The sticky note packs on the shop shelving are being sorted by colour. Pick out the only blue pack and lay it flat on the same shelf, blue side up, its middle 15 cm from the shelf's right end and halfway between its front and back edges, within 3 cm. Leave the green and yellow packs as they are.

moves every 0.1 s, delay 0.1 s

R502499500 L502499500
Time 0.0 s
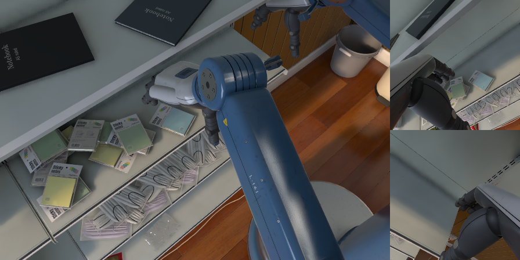C558 R566686451500600500435500576136t521485675i530648677m506649678r482650673l460647646e685672407 L500661360500600500566500425136t521515675i530352677m506351678r482350673l460353646e561621236

L503504501500499500500t500497501i500503501m500504500r500504500l500503501
L505513502500497500500t500493501i500507501m500507500r500507500l500505503
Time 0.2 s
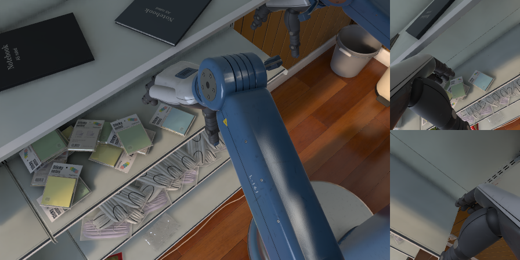C558 R566686451500600500435500576136t521485675i530648677m506649678r482650673l460647646e685672407 L500662360500600500566500425136t521515675i530352677m506351678r482350673l460353646e561621236

L507524506500495500500t500490501i500510501m500510500r500510500l500507504
L507533512500493500500t500490500i500510500m500510500r500510500
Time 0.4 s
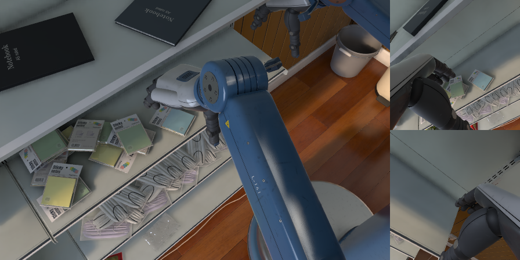C558 R566686451500600500435500576136t521485675i530648677m506649678r482650673l460647646e685672407 L501665361500600500568500426131t521510677i530358678m506357678r482356673l460357648e562623237

L505538518500492500500t500490500i500509500m500511500r500510500l501505503
L502538523501491501500t500490500i500509500m500511500r500510500l501506503
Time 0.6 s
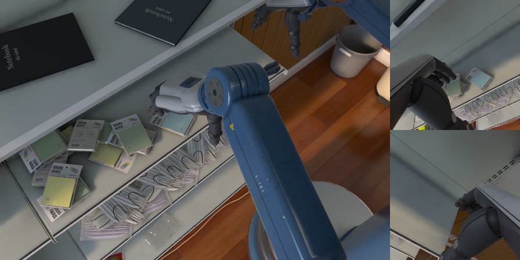C558 R566686451500600500435500576136t521485675i530648677m506649678r482650673l460647646e685672407 L502673364501600499572499430118t522503677i530365678m506363678r482363673l460361650e565628240

L498536527501491501500t500490500i500510500m500510500r500511500l501508503
L496534529501492501500t500495500i500504500m500505500r500505500l500509503
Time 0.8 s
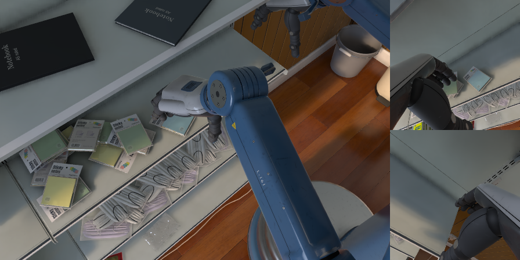C558 R566686451500600500435500576136t521485675i530648677m506649678r482650673l460647646e685672407 L501681369500600500576499435105t522497677i530371678m506371678r482370673l461365652e567635246

L494531531500492501500t500495500i500504500m500504500r500505500l500506502
L492530532500491501500i500501500m500501500
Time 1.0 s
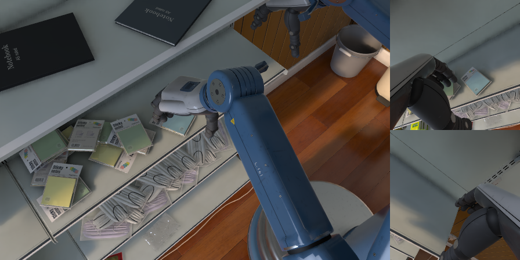C558 R566686451500600500435500576136t521485675i530648677m506649678r482650673l460647646e685672407 L500689375501600500580499440098t522493677i530374678m506374678r482374673l461371654e569642253

L490529532501491501500t500489500i500505500m500503500r500502500
L489529532501491501500t500499500i500501500m500501500
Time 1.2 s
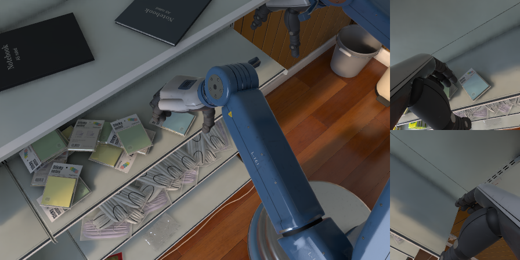C558 R566686451500600500435500576136t521485675i530648677m506649678r482650673l460647646e685672407 L498695381501600499584499445094t522490677i530376678m506376678r482376673l461373655e570650262

L488529531501492501500t500495500i500503500m500503500
L488528530501492501500t500505500i500499500m499500500
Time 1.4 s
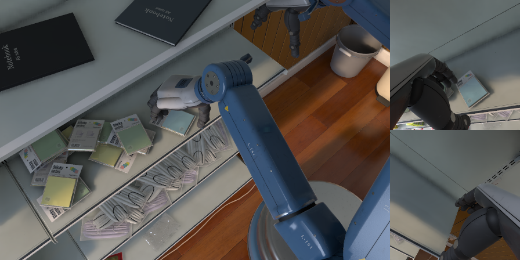C558 R566686451500600500435500576136t521485675i530648677m506649678r482650673l460647646e685672407 L495701388501600500587499450088t522487677i530378678m506377678r482376673l461373655e571655271

L489524525501493501500m500499500
L492517518500495501500m500499500
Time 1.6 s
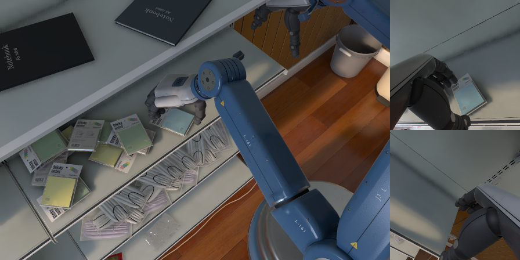C558 R566686451500600500435500576136t521485675i530648677m506649678r482650673l460647646e685672407 L493708394501600500589499455089t522488677i530378678m505377678r482376673l461373655e571660280

L495509509500497501500t500501500
hold
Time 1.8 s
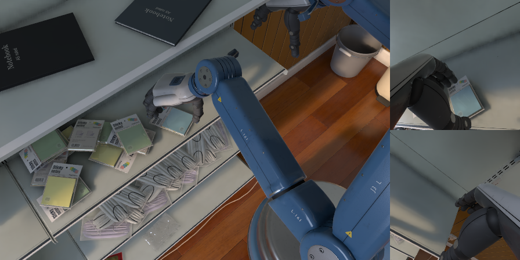C558 R566686451500600500435500576136t521485675i530648677m506649678r482650673l460647646e685672407 L491711397501600499591499458092t521490677i530377678m506377678r482376673l461373655e572663286

hold
hold
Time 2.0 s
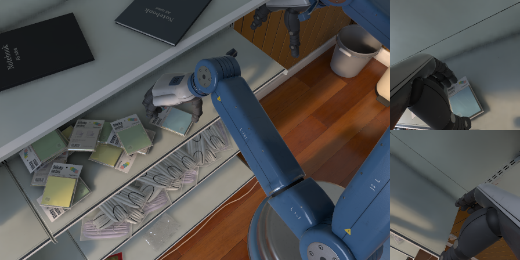C558 R566686451500600500435500576136t521485675i530648677m506649678r482650673l460647646e685672407 L490711398501600500591499459092t521490677i530377678m506377678r482376673l461373655e572663288

L502499500
hold
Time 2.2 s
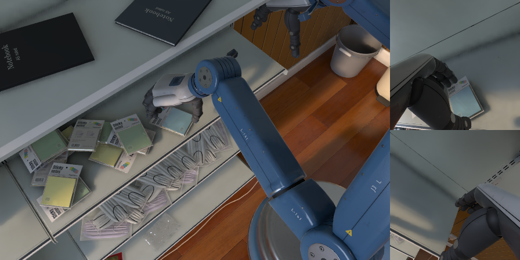C558 R566686451500600500435500576136t521485675i530648677m506649678r482650673l460647646e685672407 L491711398501600500591499459092t521490677i530377678m506377678r482376673l461373655e572663287

L502498501
hold
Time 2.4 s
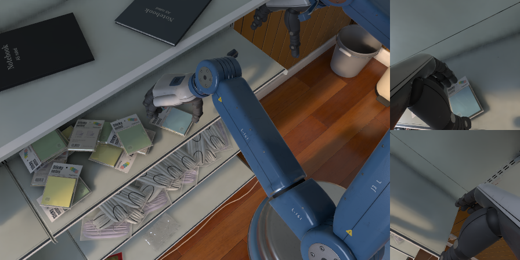C558 R566686451500600500435500576136t521485675i530648677m506649678r482650673l460647646e685672407 L491711398501600500591499459092t521490677i530377678m506377678r482376673l461373655e572663287

L502498500
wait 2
L502505498t500498500i500501500m500502500r500502500l500504500
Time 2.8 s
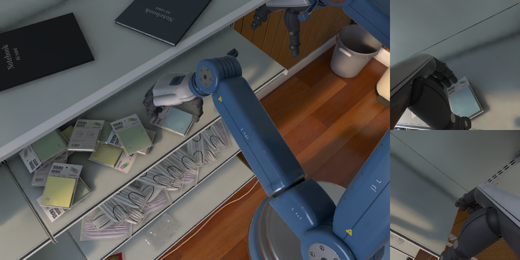C558 R566686451500600500435500576136t521485675i530648677m506649678r482650673l460647646e685672407 L491711398500600500591499459092t521490677i530377678m506377678r482376673l461373655e572663287

L502511497t500495500i500504500m500505500r500505500l500505500
L503516497500499501500
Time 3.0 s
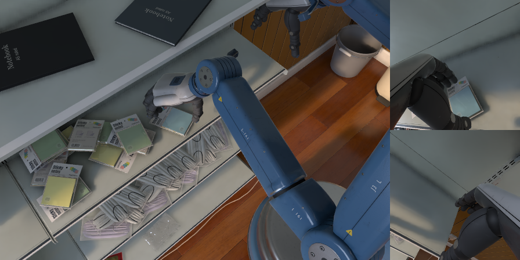C558 R566686451500600500435500576136t521485675i530648677m506649678r482650673l460647646e685672407 L491712398500600500591500458092t521490677i530377678m506377678r482376673l461375655e573663287

L502514498i500504500
L502511499t500495500i500502500e500500499
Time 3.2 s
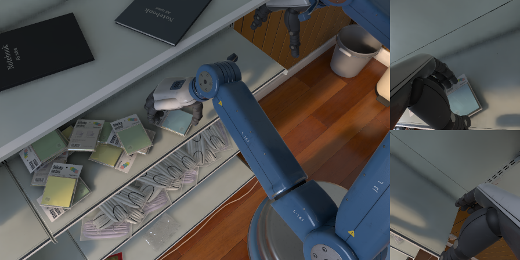C558 R566686451500600500435500576136t521485675i530648677m506649678r482650673l460647646e685672407 L491715397500600500591500459085t522486677i530380678m506381678r482380673l461378655e574663287

L501506499t500499500i500501500e497499499
Lt500501500e498500500
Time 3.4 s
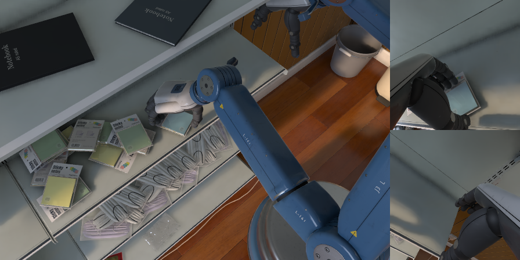C558 R566686451500600500435500576136t521485675i530648677m506649678r482650673l460647646e685672407 L491718397500600500591500459082t522484677i530382678m506381678r482381673l461378655e575663287

hold
hold
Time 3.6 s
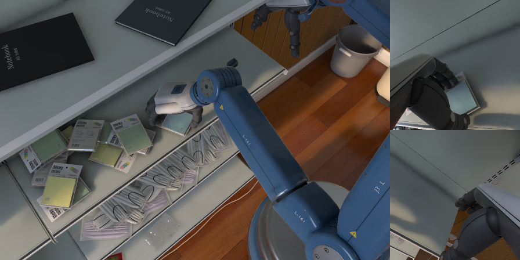C558 R566686451500600500435500576136t521485675i530648677m506649678r482650673l460647646e685672407 L491719397499600500591501459081t522484677i530382678m506382678r482381673l461378655e574663286

L502500500500500499500
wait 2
L502499499t500498500i500501500m500501501r500502500l500503500
Lt500495500i500505500m500505501r500505500l500506500
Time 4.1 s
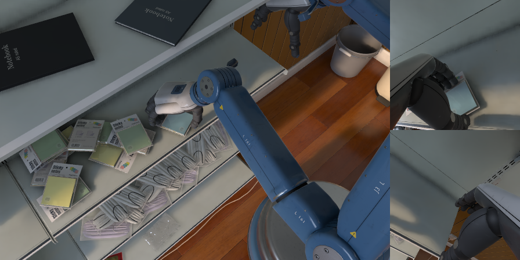C558 R566686451500600500435500576136t521485675i530648677m506649678r482650673l460647646e685672407 L491719397500600500591500459082t521485677i530382678m505382678r482381673l461378655e574663286

L501499499m500505500r500505500l500506500
Lt500496500i500505500m500505500r500505500l500506500
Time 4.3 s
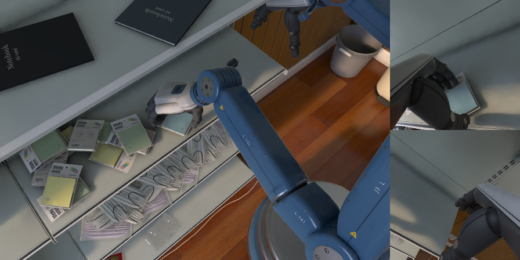C558 R566686451500600500435500576136t521485675i530648677m506649678r482650673l460647646e685672407 L491718397500600500591500459076t522482677i530385678m505384678r482384673l461383655e574663286

Lt500496500i500505500m500505500r500505500l500506500
L502499500t500501500i500505500m500505500r500505500l500506500
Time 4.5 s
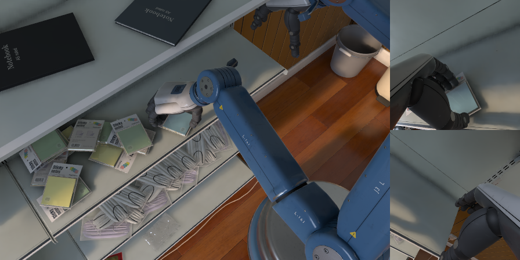C558 R566686451500600500435500576136t521485675i530648677m506649678r482650673l460647646e685672407 L491718397500600500591500459073t522481677i530388678m506386678r482387673l461387655e574663286

Li500506500m500505500r500505500l500506500
Li500501500m500505500r500505500l500506500
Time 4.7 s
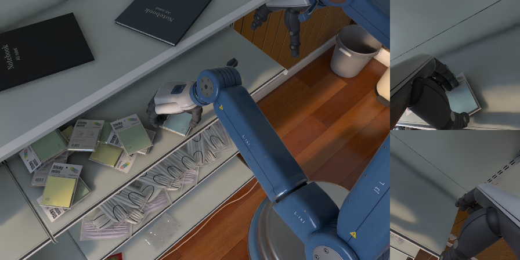C558 R566686451500600500435500576136t521485675i530648677m506649678r482650673l460647646e685672407 L491718397500600500591500459070t522481677i530391678m506390678r482391673l461391655e574663286

Lm500505500r500505500l500506500
Lm500505500r500505500l500506500
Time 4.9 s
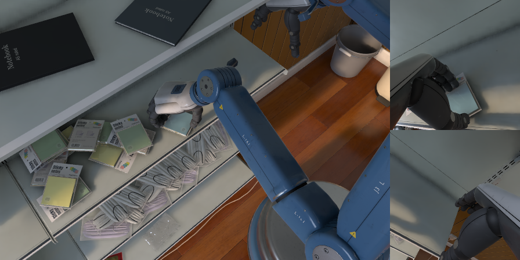C558 R566686451500600500435500576136t521485675i530648677m506649678r482650673l460647646e685672407 L491718397500600500591500459069t521482677i530392678m506392678r482394673l461395655e574663286

Lt500496500i500503500m501500500l500499500
Lt500491499i500505499
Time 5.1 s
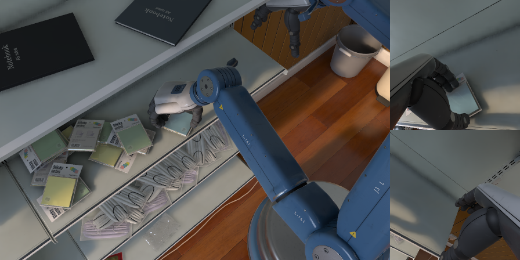C558 R566686451500600500435500576136t521485675i530648677m506649678r482650673l460647646e685672407 L491718397500600500591500459069t522483677i530391678m506394678r482397673l461398655e574663286

Lm500500499
L501499500t500492500i500504500m499503500r500502500l500501500
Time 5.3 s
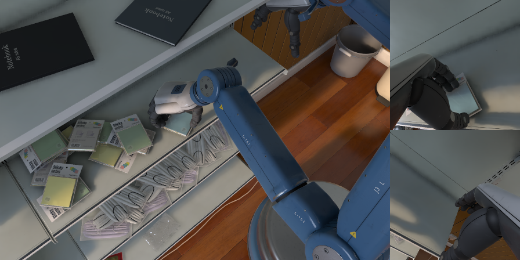C558 R566686451500600500435500576136t521485675i530648677m506649678r482650673l460647646e685672407 L491718397500600500591500459065t521480676i530394678m506393678r482398673l461395655e574663286

R501499500 Li500504500
Lt500494500i500504500m500503500r500502500l500502500
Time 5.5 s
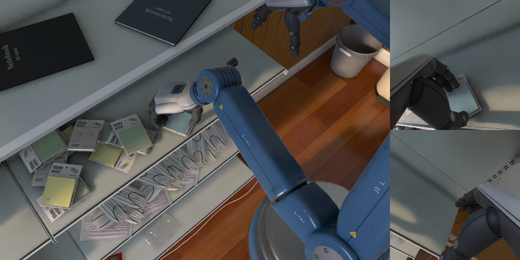C558 R566686451500600500435500576136t521485675i530648677m506649678r482650673l460647646e685672407 L491718397500600500591500459062t521477676i530395678m505394678r483399673l461396655e574663286

Lt500493499i500505499m500504499r500502500l500503500
Lt500493499i500505499r500503500
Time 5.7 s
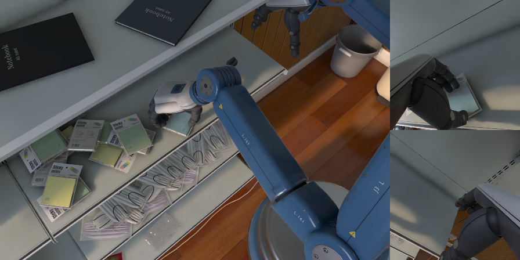C558 R566686451500600500435500576136t521485675i530648677m506649678r482650673l460647646e685672407 L491718397500600500591500459058t521475676i530397678m505395678r483400673l461397655e574663286

Lt500494500i500505500m500504500l500503500
Lt501493499i500504500
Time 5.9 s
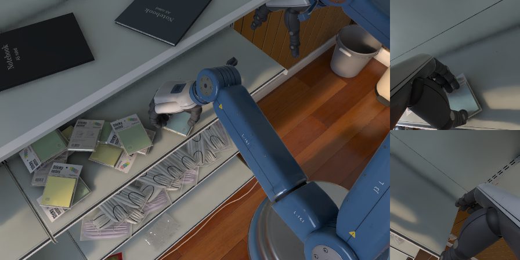C558 R566686451500600500435500576136t521485675i530648677m506649678r482650673l460647646e685672407 L491718397500600500591500459055t521474676i530399677m505396677r483402673l461399655e574663286

Lt501492499i500503500m500504500
Lt501491498i500503499
Lt501489498i500504499
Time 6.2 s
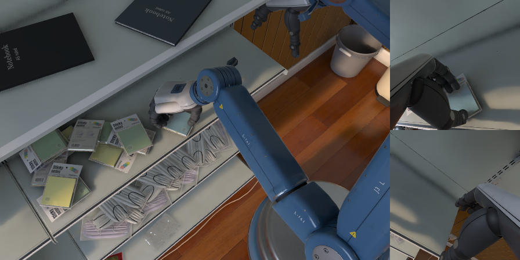C558 R566686451500600500435500576136t521485675i530648677m506649678r482650673l460647646e685672407 L491718397500600500591500459054t521474676i530400678m505397678r483403673l461400655e574663286

L501499499
L502496499t501487498i500505499m500504499
L501493499
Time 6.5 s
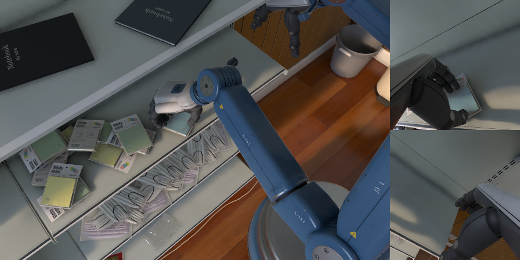C558 R566686451500600500435500576136t521485675i530648677m506649678r482650673l460647646e685672407 L491718397500600500591500459054t521474676i530400678m505397678r483403673l461400655e574663286

L501489500t501486498i500506499m500505499
L501487500
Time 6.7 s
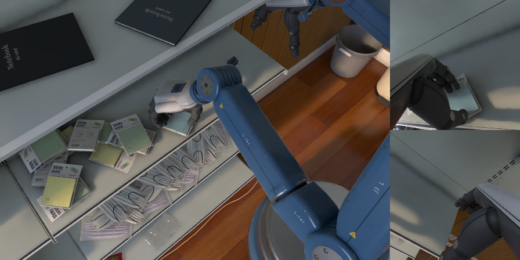C558 R566686451500600500435500576136t521485675i530648677m506649678r482650673l460647646e685672407 L491716397500600500591500459054t521473676i530400678m505396678r483403673l461400655e574663286

L502488500
L502492500
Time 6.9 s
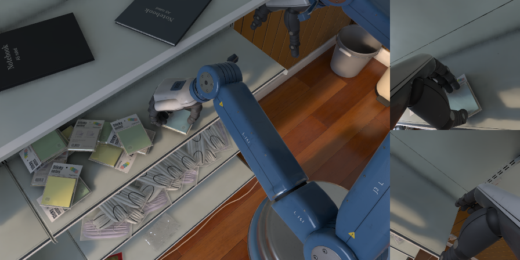C558 R566686451500600500435500576136t521485675i530648677m506649678r482650673l460647646e685672407 L491714397500600500591500459054t521473676i530400678m505396678r483403673l461400655e574663286

L501496500
hold
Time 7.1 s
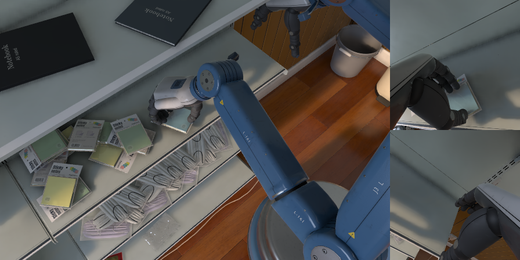C558 R566686451500600500435500576136t521485675i530648677m506649678r482650673l460647646e685672407 L491713397500600500591500459054t521473676i530400678m505396678r483403673l461400655e573663286

hold
L509499510500506500500
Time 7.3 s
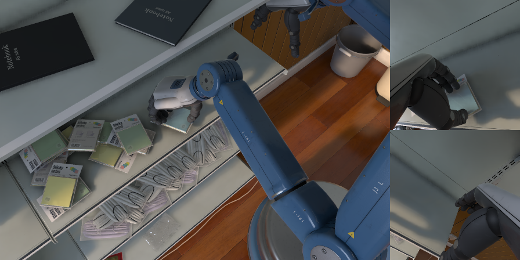C558 R566686451500600500435500576136t521485675i530648677m506649678r482650673l460647646e685672407 L491713397500600500591500459054t521473676i530400678m505396678r483403673l461400655e573663286

L517499520500512500500
L523498529500516501500
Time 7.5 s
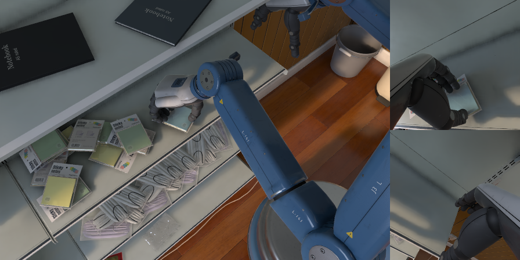C558 R566686451500600500435500576136t521485675i530648677m506649678r482650673l460647646e685672407 L493713399500600500589500454054t521473676i530400678m505396678r483403673l461400655e572663286

L525498533501518500500
L526498534501520500500
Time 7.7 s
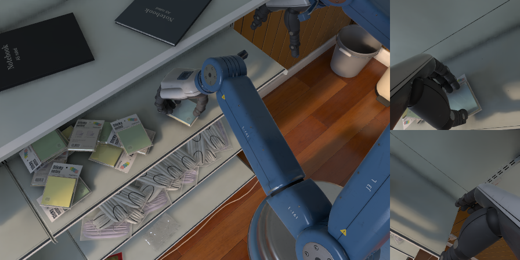C558 R566686451500600500435500576136t521485675i530648677m506649678r482650673l460647646e685672407 L497713405499600499583500444054t521473676i530400678m505396678r483403673l461400655e570663287

L526498534501520500500
L527498534501520500500
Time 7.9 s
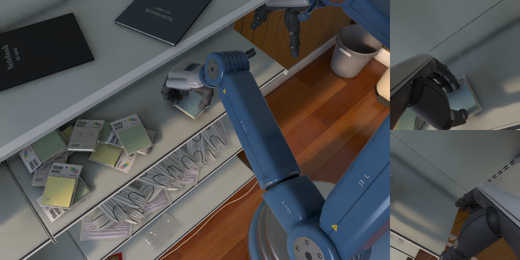C558 R566686451500600500435500576136t521485675i530648677m506649678r482650673l460647646e685672407 L502713413499600499574500433054t521473676i530400678m505396678r483403673l461400655e566662288

L526498534501520499500
L526498534501520499500
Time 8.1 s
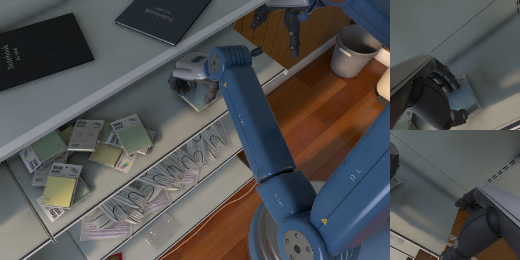C558 R566686451500600500435500576136t521485675i530648677m506649678r482650673l460647646e685672407 L508713420499600499564500423054t521473676i530400678m505396678r483403673l461400655e562662290

L526498534501519499500
L527498534501519499500
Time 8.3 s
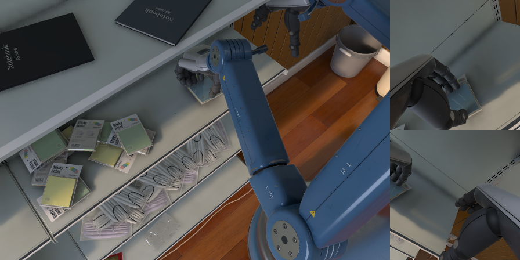C558 R566686451500600500435500576136t521485675i530648677m506649678r482650673l460647646e685672407 L513713427499600499552499415054t521473676i530400678m505396678r483403673l461400655e556661293

L527498535502520499500
L527498535502520499500
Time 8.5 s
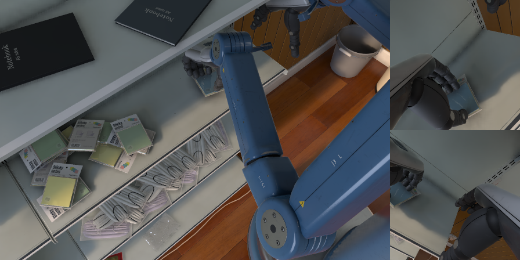C558 R566686451500600500435500576136t521485675i530648677m506649678r482650673l460647646e685672407 L518713434499600499540499408054t521473676i530400678m505396678r483403673l461400655e552661297

L527497535502519499500
L528498536501517499500
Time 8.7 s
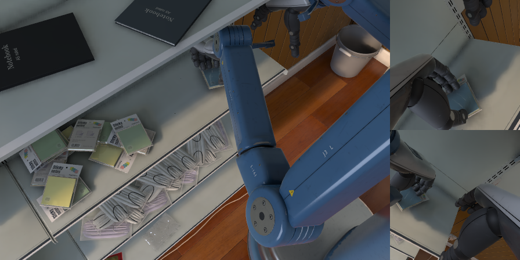C558 R566686451500600500435500576136t521485675i530648677m506649678r482650673l460647646e685672407 L523713441499600499526499404054t521473676i530400678m505396678r483403673l461400655e547661302

L528500537501514499500
L524506531501509499500
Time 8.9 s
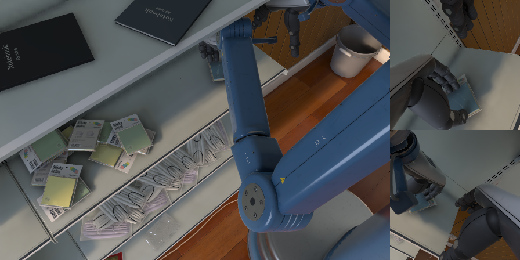C558 R566686451500600500435500576136t521485675i530648677m506649678r482650673l460647646e685672407 L528713448500600499515499401054t521473676i530400678m505396678r483403673l461400655e544660308

L517512521
L510512510
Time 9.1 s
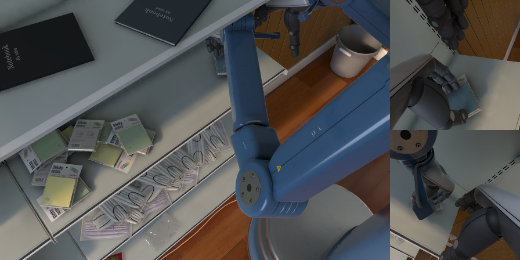C558 R566686451500600500435500576136t521485675i530648677m506649678r482650673l460647646e685672406 L532715455500600499509499400054t521473676i530400678m505396679r483403673l461400655e543661315

L505507503
hold
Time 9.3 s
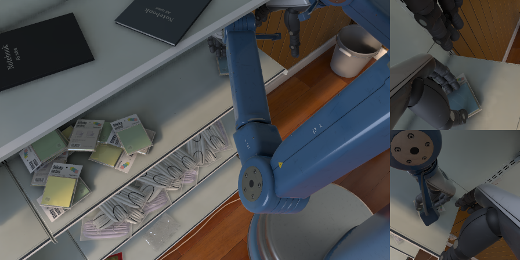C558 R566686451500600500435500576136t521485675i530648677m506649678r482650673l460647646e685672406 L534718456500600499509499400054t521473676i530400678m505396678r483403673l461400655e544662317

Lt501485498i500509499m501508499
Lt500492499i500507499m500506499r500504500l500504500
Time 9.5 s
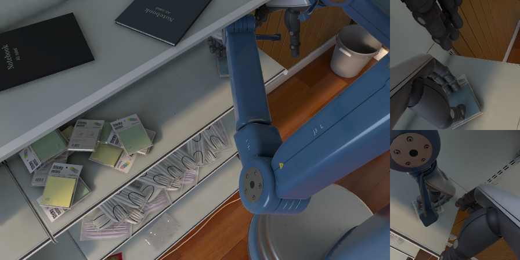C558 R566685451500600500435500576136t521485675i530648677m506649678r482650673l460647646e685672406 L534718456500600499509499400036t522461674i530405677m505401677r483403673l461400655e545662317

Lm500505499r500505500l500505500
hold
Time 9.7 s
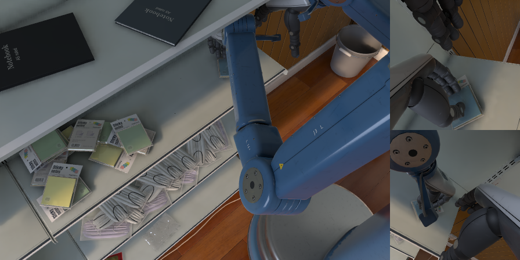C558 R566686451500600500435500576136t521485675i530648677m506649678r482650673l460647646e685672406 L534718456500600500509500400027t523456674i530410676m506405677r483405673l461403655e545662317

Lt500501500i500499500m500499500r500500501l500499501
L502496500t499514503i500487502m500489502r499488501l501492502
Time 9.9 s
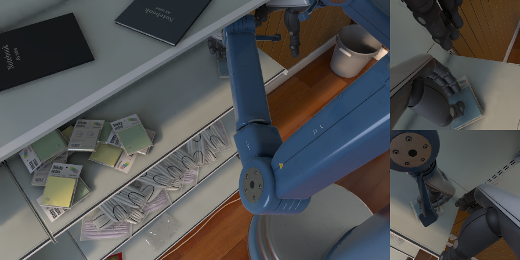C558 R566686451500600500435500576136t521485675i530648677m506649678r482650673l460647646e685672406 L534718456501600500509500400025t522454674i530411676m506406677r483407673l461405655e545662317

L502494500t499529503i500473502m500476501r500475500l500479502
L501493500t499532502i500471501m500476501r500479500l500477500
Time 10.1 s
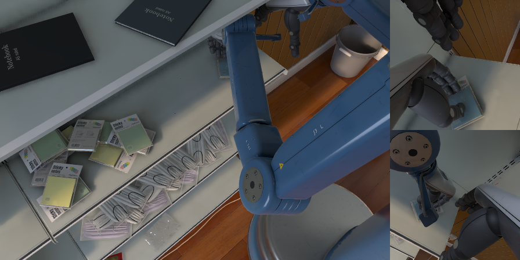C558 R566686451500600500435500576136t521485675i530648677m506649678r482650673l460647646e685672406 L534717456501600500509500400041t522463675i530402678m506399678r482399674l461398657e545662317

L501493499i500481500m500483500r500484499l501484499
L501493500r500491499l501493499
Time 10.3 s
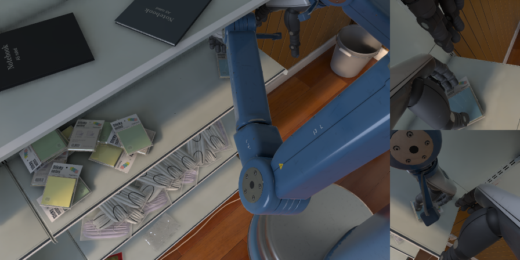C558 R566686451500600500435500576136t521485675i530648677m506649678r482650673l460647646e685672406 L534716456500600500509500400082t521485677i530381678m505381678r482384673l461381657e545662317

L501494500l500494499
Li500499500
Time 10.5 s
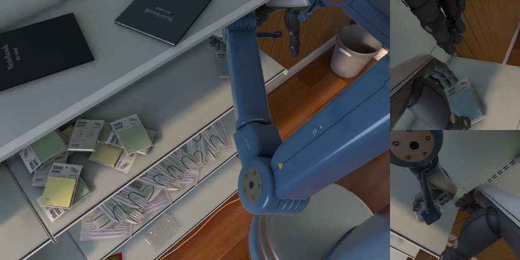C558 R566686451500600500435500576136t521485675i530648677m506649678r482650673l460647646e685672406 L534715456500600500509500400091t521490676i530378678m505377678r482377673l461377656e544662317

hold
hold
hold
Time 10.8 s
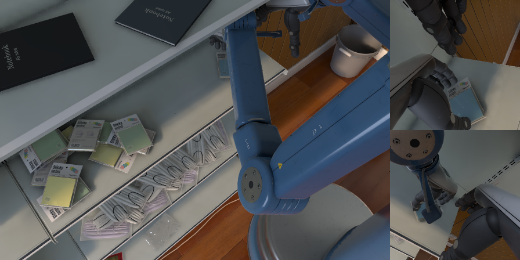C558 R566686451500600500435500576136t521485675i530648677m506649678r482650673l460647646e685672406 L534715456500600500509500400092t521490676i530377678m505377678r482376672l461375656e544662317

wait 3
L505493494
L509489485
L516490472
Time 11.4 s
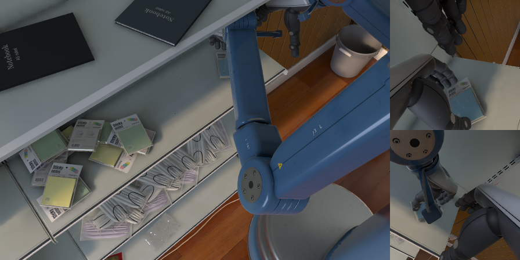C558 R566686451500600500435500576136t521485675i530648677m506649678r482650673l460647646e685672406 L534714456501600500509500400092t521490676i530377678m505377678r482376672l461375656e544662316

L521495462
L524497457500500500500
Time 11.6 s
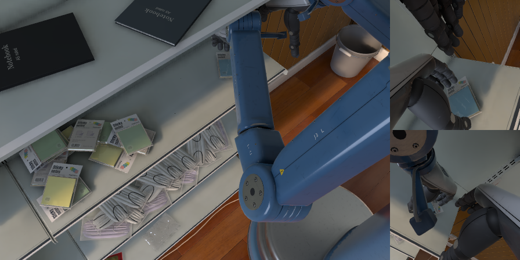C558 R566686451500600500435500576136t521485675i530648677m506649678r482650673l460647646e685672406 L537712451500600500510500400092t521490676i530377678m505377678r482376672l461375656e545661311

L523499456
L523500456
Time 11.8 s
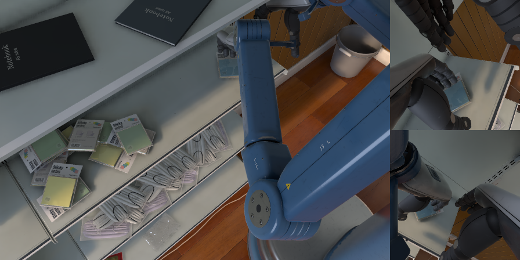C558 R566686451500600500435500576136t521485675i530648677m506649678r482650673l460647646e685672406 L541711442500600501510501400092t521490676i530377678m505377678r482376672l461375656e547660302

L524500456
L524500457
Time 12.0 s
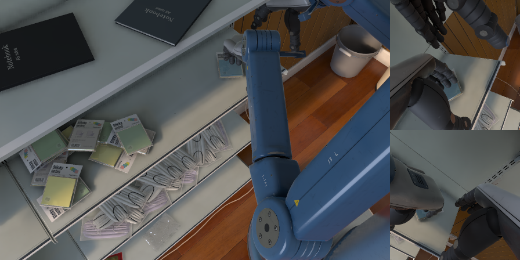C558 R566685450500600500435500576136t521485675i530648677m506649678r482650673l460647646e685672406 L546711433500600501510501400092t521490676i530377678m505377678r482376672l461375656e550659293

L523500459
L519500466
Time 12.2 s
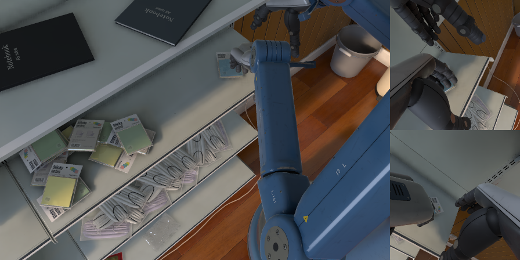C558 R566686451500600500435500576136t521485675i530648677m506649678r482650673l460647646e685672407 L551711424500600501510501400092t521490676i530377678m505377678r482376672l461375656e552656283

L514500475
L508500487
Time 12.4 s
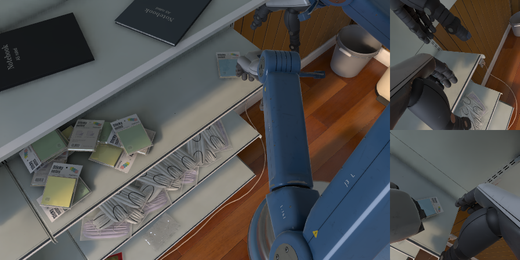C558 R566686451500600500435500576136t521485675i530648677m506649678r482650673l460647646e685672407 L555711416500600501510501400092t521490676i530377678m505377678r482376672l461375656e554653276

hold
L501499500
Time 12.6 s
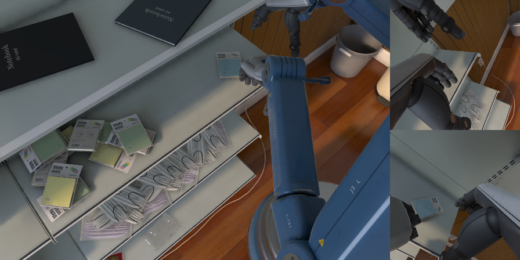C558 R566685450500600500435500576136t521485675i530648677m506649678r482650673l460647646e685672407 L556711413500600501510501400092t521490676i530377678m505377678r482376672l461375656e555652273

hold
hold
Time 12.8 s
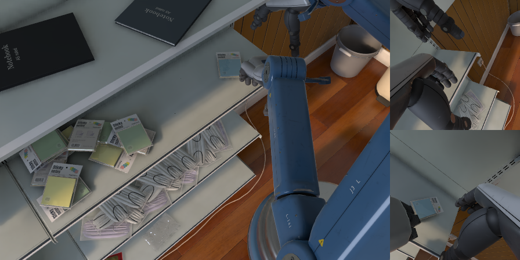C558 R566686451500600500435500576136t521485675i530648677m506649678r482650673l460647646e685672407 L556711413500600500510500400092t521490676i530377678m505377678r482376672l461375656e555652273

hold
L502499499
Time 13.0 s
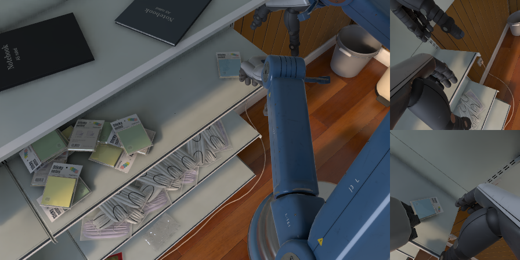C558 R566686451500600500435500576136t521485675i530648677m506649678r482650673l460647646e685672407 L556711413500600500509500400092t521490676i530377678m505377678r482376672l461375656e555652273

L502499499
hold
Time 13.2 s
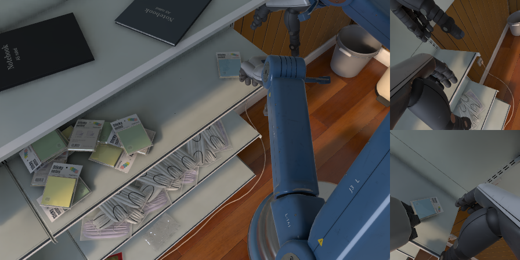C558 R566686451500600500435500576136t521485675i530648677m506649678r482650673l460647646e685672407 L556711413500600500509500400092t521490676i530377678m505377678r482376672l461375656e555652273

hold
hold
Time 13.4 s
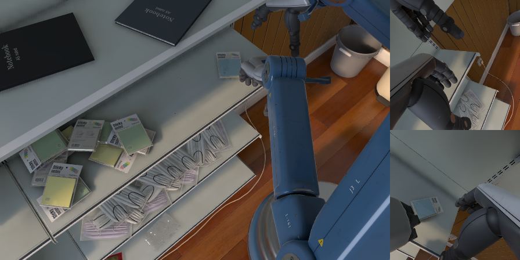C558 R566686451500600500435500576136t521485675i530648677m506649678r482650673l460647646e685672407 L556711413500600500509500400092t521490676i530377678m505377678r482376672l461375656e555652273

hold
hold
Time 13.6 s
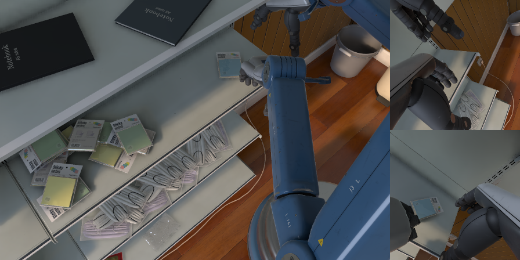C558 R566686451500600500435500576136t521485675i530648677m506649678r482650673l460647646e685672407 L556711413500600500509500400092t521490676i530377678m505377678r482376672l461375656e555652273

hold
hold
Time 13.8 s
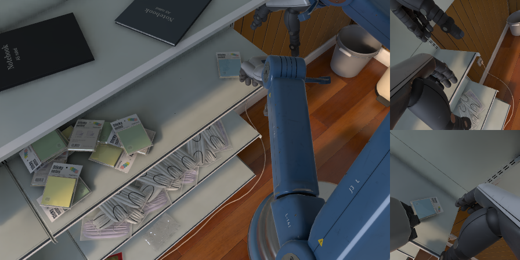C558 R566686451500600500435500576136t521485675i530648677m506649678r482650673l460647646e685672407 L556711413500600500509500400092t521490676i530377678m505377678r482376672l461375656e555652273

hold
hold
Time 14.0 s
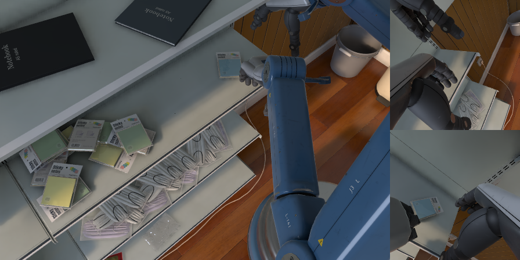C558 R566686451500600500435500576136t521485675i530648677m506649678r482650673l460647646e685672407 L556711413500600500509500400092t521490676i530377678m505377678r482376672l461375656e555652273

done
